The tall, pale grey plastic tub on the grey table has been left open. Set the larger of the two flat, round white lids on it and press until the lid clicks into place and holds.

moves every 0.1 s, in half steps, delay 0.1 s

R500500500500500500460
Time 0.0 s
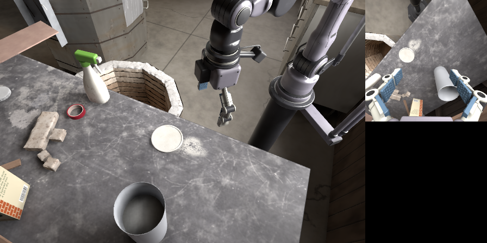C555 R525609337500600500535500406106

R496510505496502499460
R489526511492504499460
R479548520485508499460
R471568525479512498475
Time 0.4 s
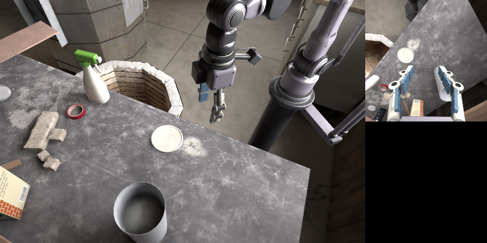C555 R524613338501600496532496406057

R466582532475516497500
R462590537473518498500
R460592538471518497500
R460592538471516497500
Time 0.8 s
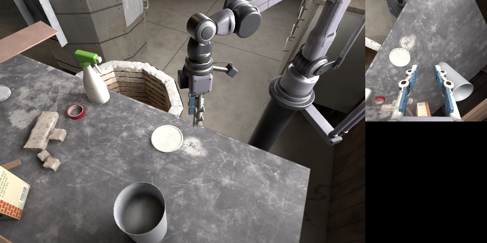C555 R516631346501597476520476405040

R460592538471516497500
R459594540471518497500
R459594540471518497500
R461592539472518496500
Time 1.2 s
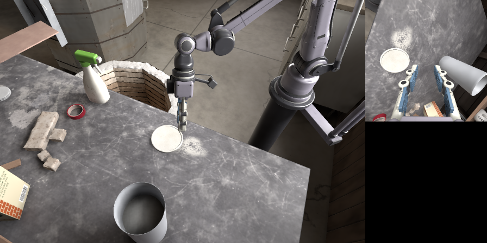C555 R507652354499589454507454411040

R461592539472518496500
R460594538473516498500
R465590536477514498500
R472582528484510498500
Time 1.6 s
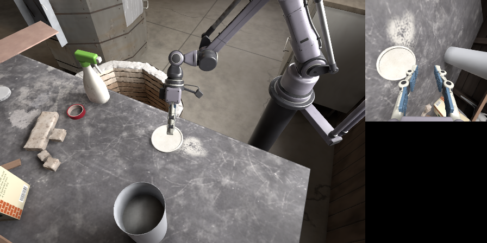C555 R499673362493577436496436423040

R479566520490506498500
R489546513494504498500
R493526506
R497510503
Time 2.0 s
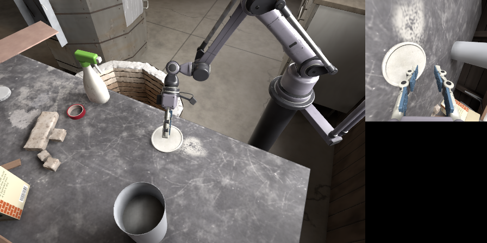C555 R495685366491571431491430429040

R499502502
hold
R500500500
R500510500
R501526498
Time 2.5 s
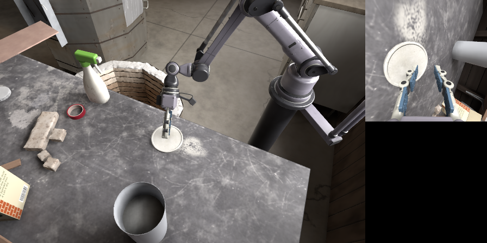C555 R495686366491572431491430429040

R501530503
R503522508
R505512521
R505506536
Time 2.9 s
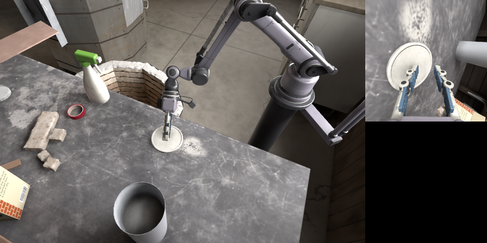C555 R495691367491572431491430429039

R508502557
R510500575
R510500579
R509502576
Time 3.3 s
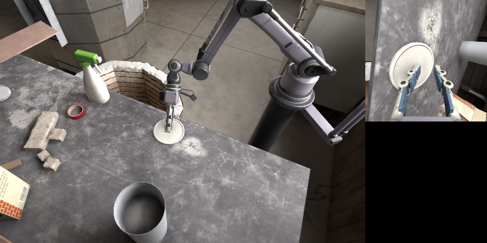C555 R497692379491572431491430429039

R508502563
R506500545
R503500525
hold
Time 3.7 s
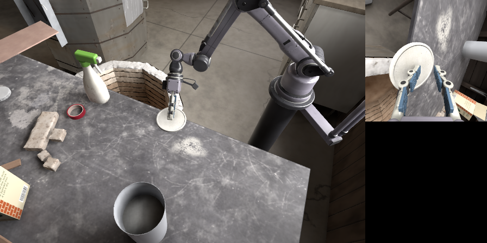C555 R498692392491572431491430429039

hold
R500498500
R500488504
R502478511
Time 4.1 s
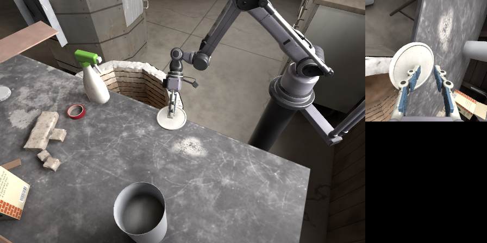C555 R498692394491572431491430429039

R504484529496500500500
R507494548491500501500
R510500564489500502500
R509504570489500502500
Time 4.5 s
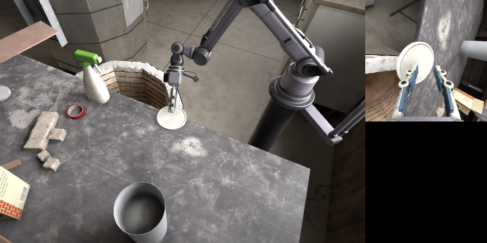C555 R499689400491570429491428431040

R507516559491500501500
R505526536494500500500
R502536516
R500540500
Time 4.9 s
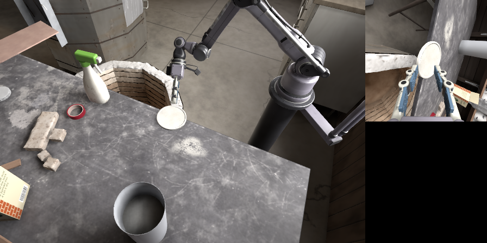C555 R501692412490564424492423436040

R498530484
R497514475
R498504482
hold
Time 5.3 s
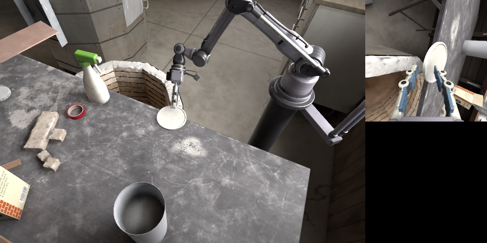C555 R501698410491564424492423436040

R500500500
hold
R500500500500500500460
hold
hold
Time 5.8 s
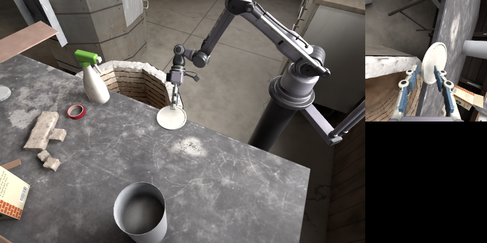C555 R501698409491564424492423436040

hold
hold
hold
R500500500502500501500
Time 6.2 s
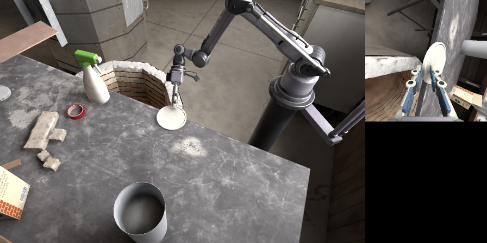C555 R501697409490563423492423437019

R499480497496500500500
R498456493489500502500
R498432489481500504500
R499420487475500503500
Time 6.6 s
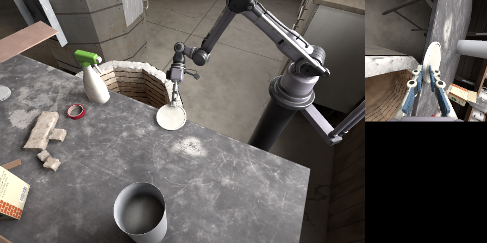C555 R500692408490558419493419442014

R500424489478500502500
R499440491482500502500
R500466494489500502500
hold
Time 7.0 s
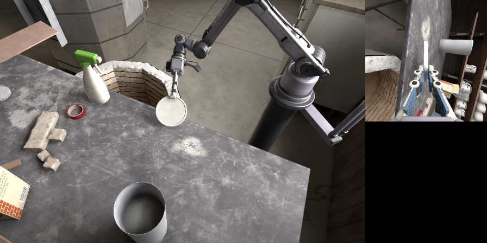C555 R500677406489544411494410456008

R500498500
hold
R499498497
R497488486496500500500
R493474469493500502500
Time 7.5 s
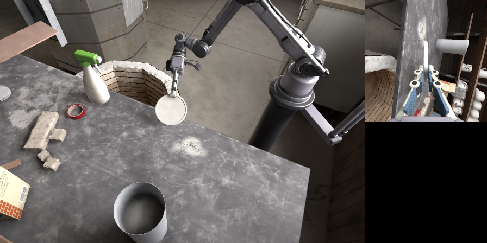C555 R500675405488542410495409458008

R490456449489500502500
R489442434485500501500
R486434424482500502500
R484430419480500503500
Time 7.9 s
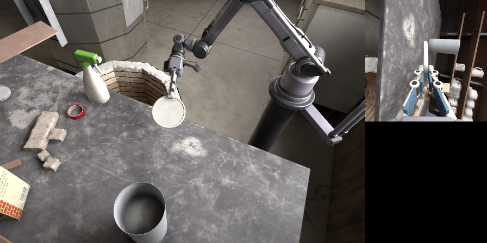C555 R498666395488535407496406465008

R485428417480500503500
R485426417480500503500
R485426417480500503500
R485428417480500503500
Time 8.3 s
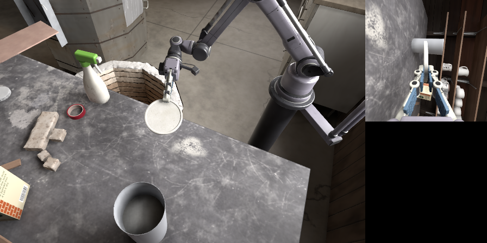C555 R495651377488521403497402479008

R484434414481500504500
R484440408482500502500
R484454402484502502500
R486468398486502503500
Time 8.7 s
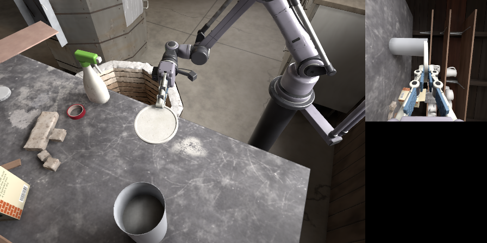C555 R492636357488508401499400492008

R485484395489500502500
R483498393491500501500
R486508392493500502500
R487512394496502500500
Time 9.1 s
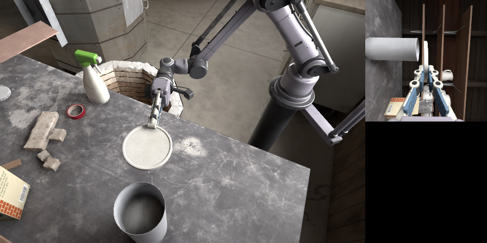C555 R488631334488499401500400501008

R488514403496500500500
R489514417
R491512439497500501500
R494508459
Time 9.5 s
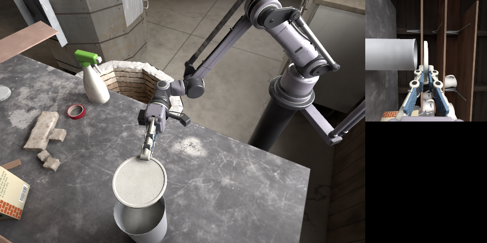C555 R486634313488495401501400505008

R497504480
hold
hold
hold
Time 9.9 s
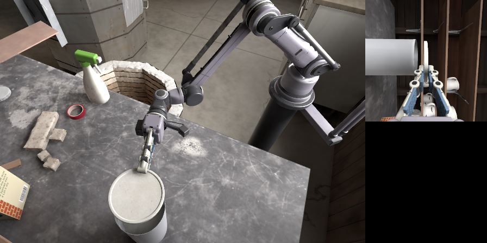C555 R485635307488495401501400505008

R507512498
R512526496
R510530495
R505526498
R503514499
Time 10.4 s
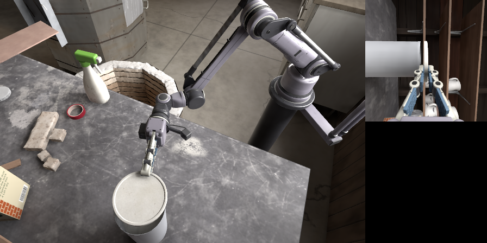C555 R487639307488494401501400505008

hold
hold
R502500501
R500500500500500500528
R500500500
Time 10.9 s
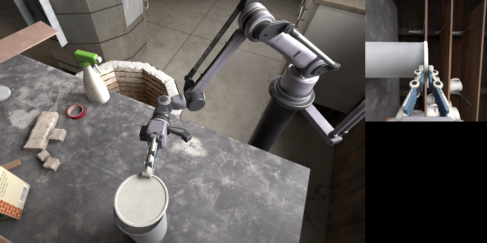C555 R487641307488495401501400505008

hold
hold
R501500503
R502500516
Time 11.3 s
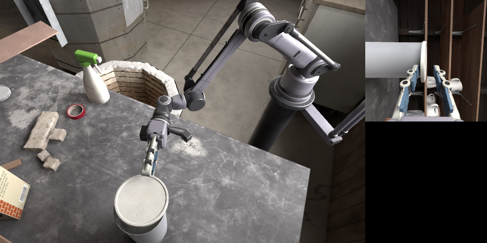C555 R487641307488495401501400505036

R502500529
R502496529503500499500
R501492520
R501486509506500500500
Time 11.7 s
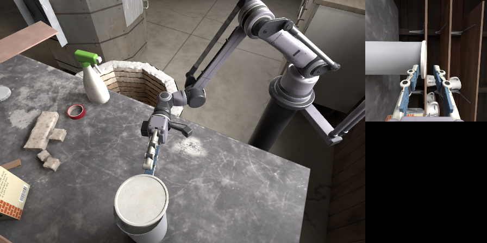C555 R488641311488495401501400505036

R499482502509500499500
R500486500
hold
hold
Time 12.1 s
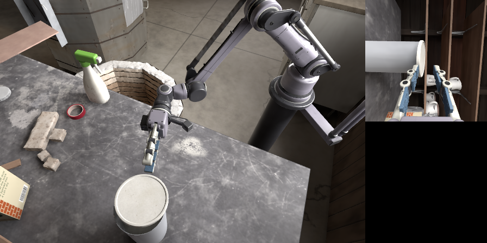C555 R488638312488500401500400500036

hold
R498500489
R498498478
R498496471
R497496473
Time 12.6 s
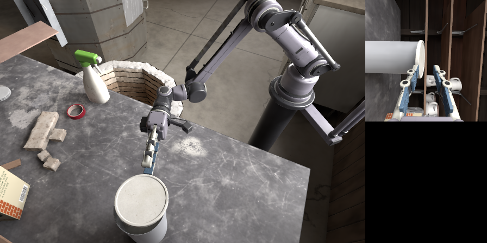C555 R487637310488500401500400500036

R497498480
R499500487
R501498503
R501498513
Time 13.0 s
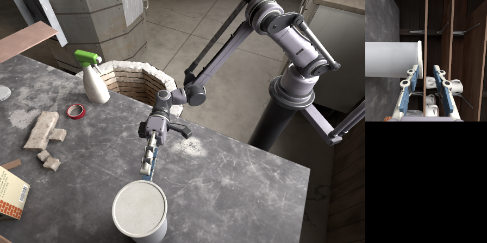C555 R487637306488500401500400500036

R501498513
hold
hold
hold
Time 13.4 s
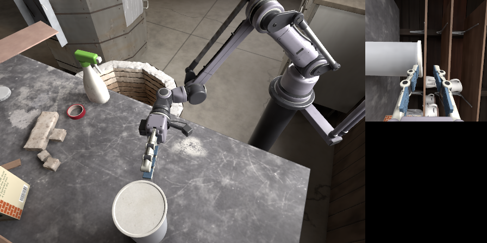C555 R487636308488500401500400500036

R501494498509500499464
R499488497519500496500
R500484496527500497500
R500482496531500497500
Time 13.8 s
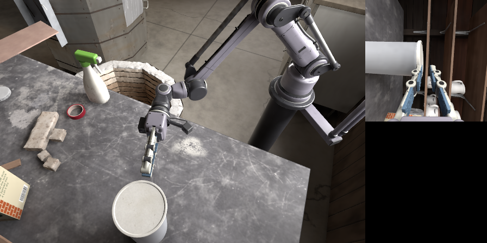C555 R487635307488509401499400491006

R500482494534500496500
R500484489534502496500
R498488484534502496500
R498490478534500494500
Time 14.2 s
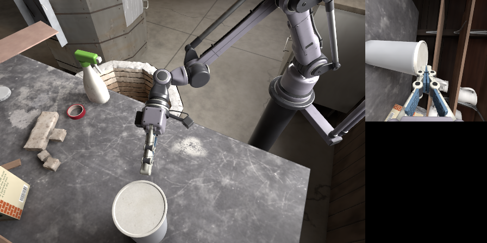C555 R487631305488534407496406466000

R497494473536500495500
R498498467536500497500
R496498466534500496500
R496498466534500496500
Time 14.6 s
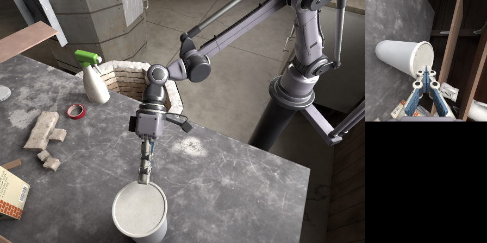C555 R486630299490559420493419442000

R498498467534500496500
R498500467534502496500
R498502467534502496500
R498504467534500496500
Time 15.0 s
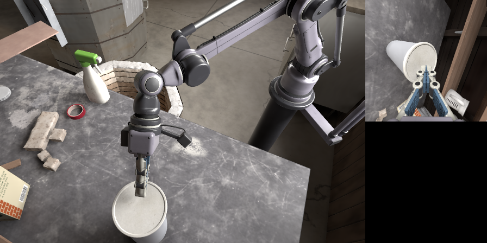C555 R486630292492578438490437423000

R498512471531500497500
R498520478524500499500
R498522484518500498500
R500518489511500498500
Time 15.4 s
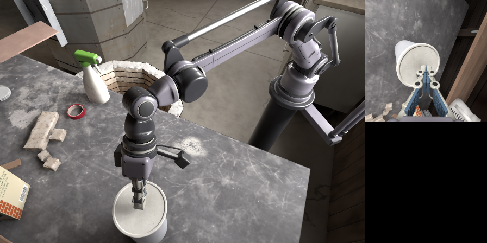C555 R485633286494590456489456411000

R500510496
R501504498502500501500
R500500500
hold
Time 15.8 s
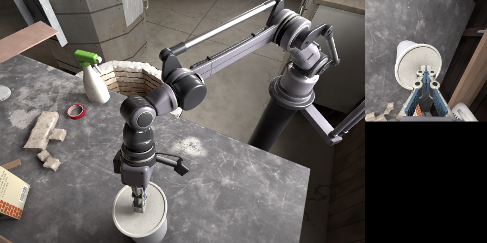C555 R485635285495591460489460409000

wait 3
R500502500
R500504500
R500504500
R500504500
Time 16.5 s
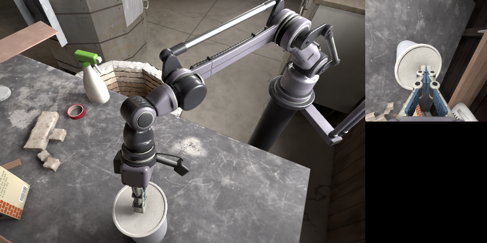C555 R485635285494591460489459409000

R500504500
R500504500
R499504502
hold
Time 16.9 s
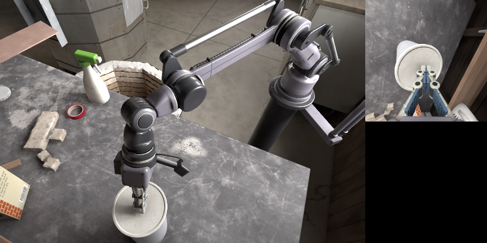C555 R485636285494591460489459409000

R499502504
R496502505
R496504505
hold
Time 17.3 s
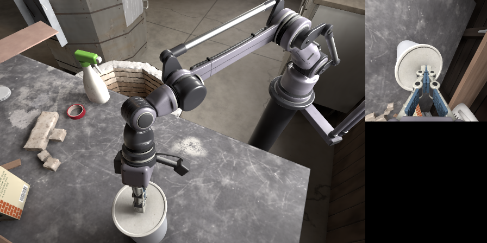C555 R485636285494591460489459409000

hold
R499502504
hold
R496504505
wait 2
R496504505
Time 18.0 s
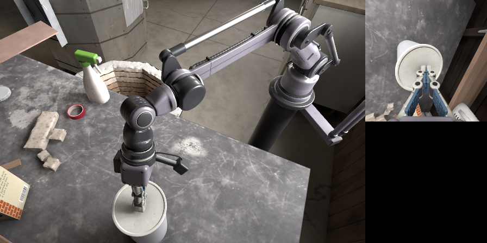C555 R485636286495591459489459409000

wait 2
R496506505
R496512505
R496516505
R496518505
R496518505
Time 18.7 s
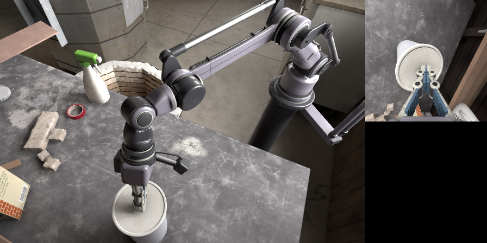C555 R484636286495591459489458410000

R496520505
hold
R496522505
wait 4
R499496502503500499500
R499492504
R496494509
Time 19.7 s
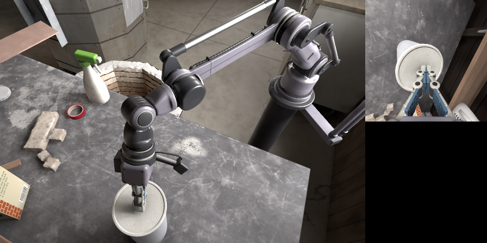C555 R485636286495591459489458410000

R494492517
R488494530
R485498539
R488504532
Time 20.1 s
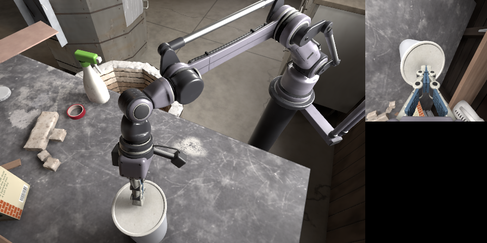C555 R483635290495591459489459409000

R492508521
hold
hold
hold
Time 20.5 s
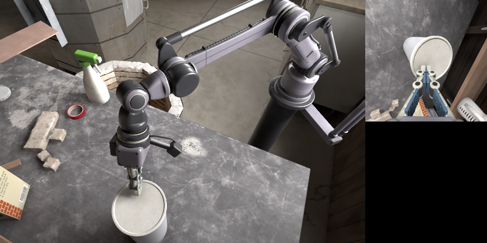C555 R481636295495591459489459410000

hold
R500502500
hold
R500502500
hold
R500504500
hold
R499502502
R499502504
hold
R498504506
hold
R496502505
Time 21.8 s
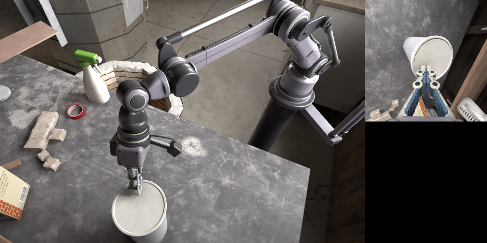C555 R481636295495591459489459410000

hold
hold
hold
R504494489
R511488478
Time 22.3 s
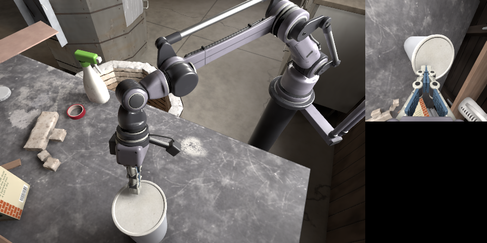C555 R481636296495591459489459409000

R516490463
R518498453
R515504461
R509508476
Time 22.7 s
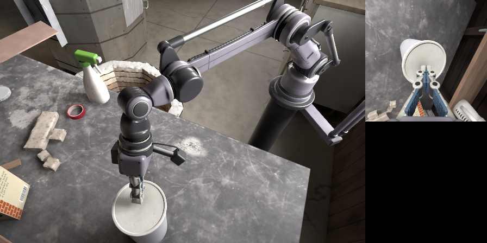C555 R484634288495591460489459409000

R504512491
R501514496
R500514500
R500514500
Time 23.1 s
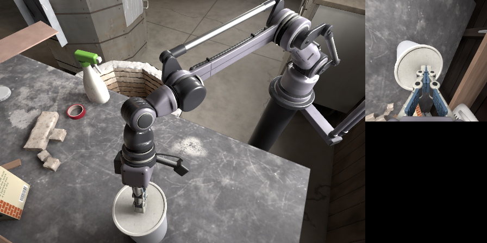C555 R485637285495591459489459409000

R500520500
R500524500
R500522500
R500518500503500499500
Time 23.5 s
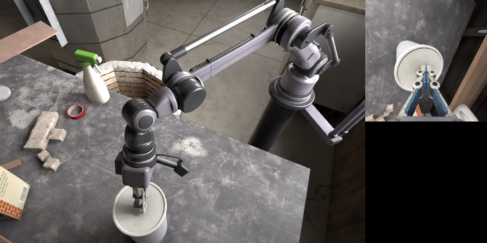C555 R485638285494591459489458410000

R500506500
R500492500
R500478500
R500470500
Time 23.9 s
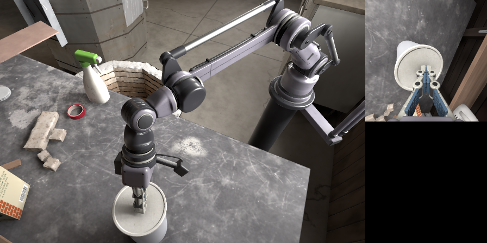C555 R485637285495591459489459409000

R502480501
hold
hold
hold
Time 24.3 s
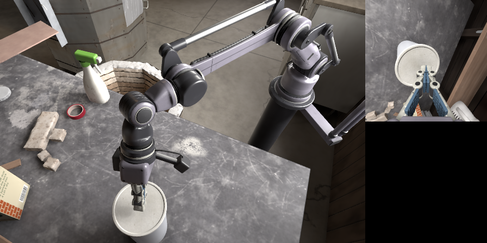C555 R485633285495591460489459409000

R501476509500500500540
R502452518500500500540
R502438522500500500540
R504434523500500500540
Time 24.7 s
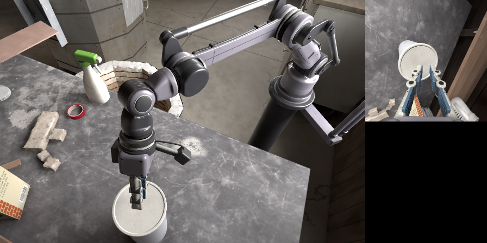C555 R485626288495591460489459409030

R503446520500500500540
R501464513500500500540
R500482506500500500531
hold
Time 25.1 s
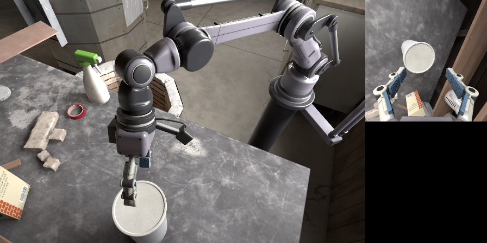C555 R486615291495592460489460409095

R500500500
hold
hold
hold
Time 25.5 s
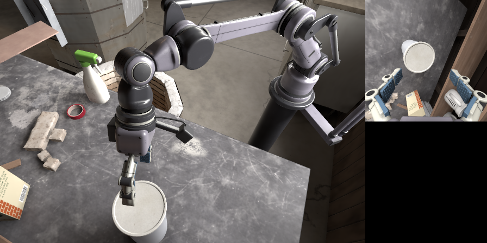C555 R486615292495591460489460409106

hold
hold
hold
hold
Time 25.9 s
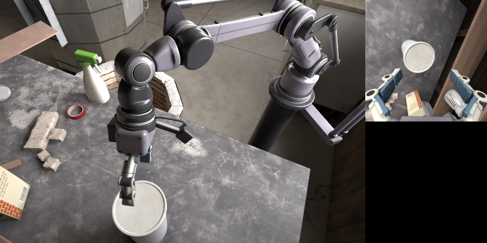C555 R486615292495591460489460409106

hold
hold
hold
hold
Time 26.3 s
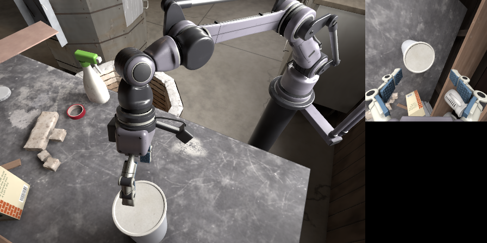C555 R486615292495591460489460409106

done
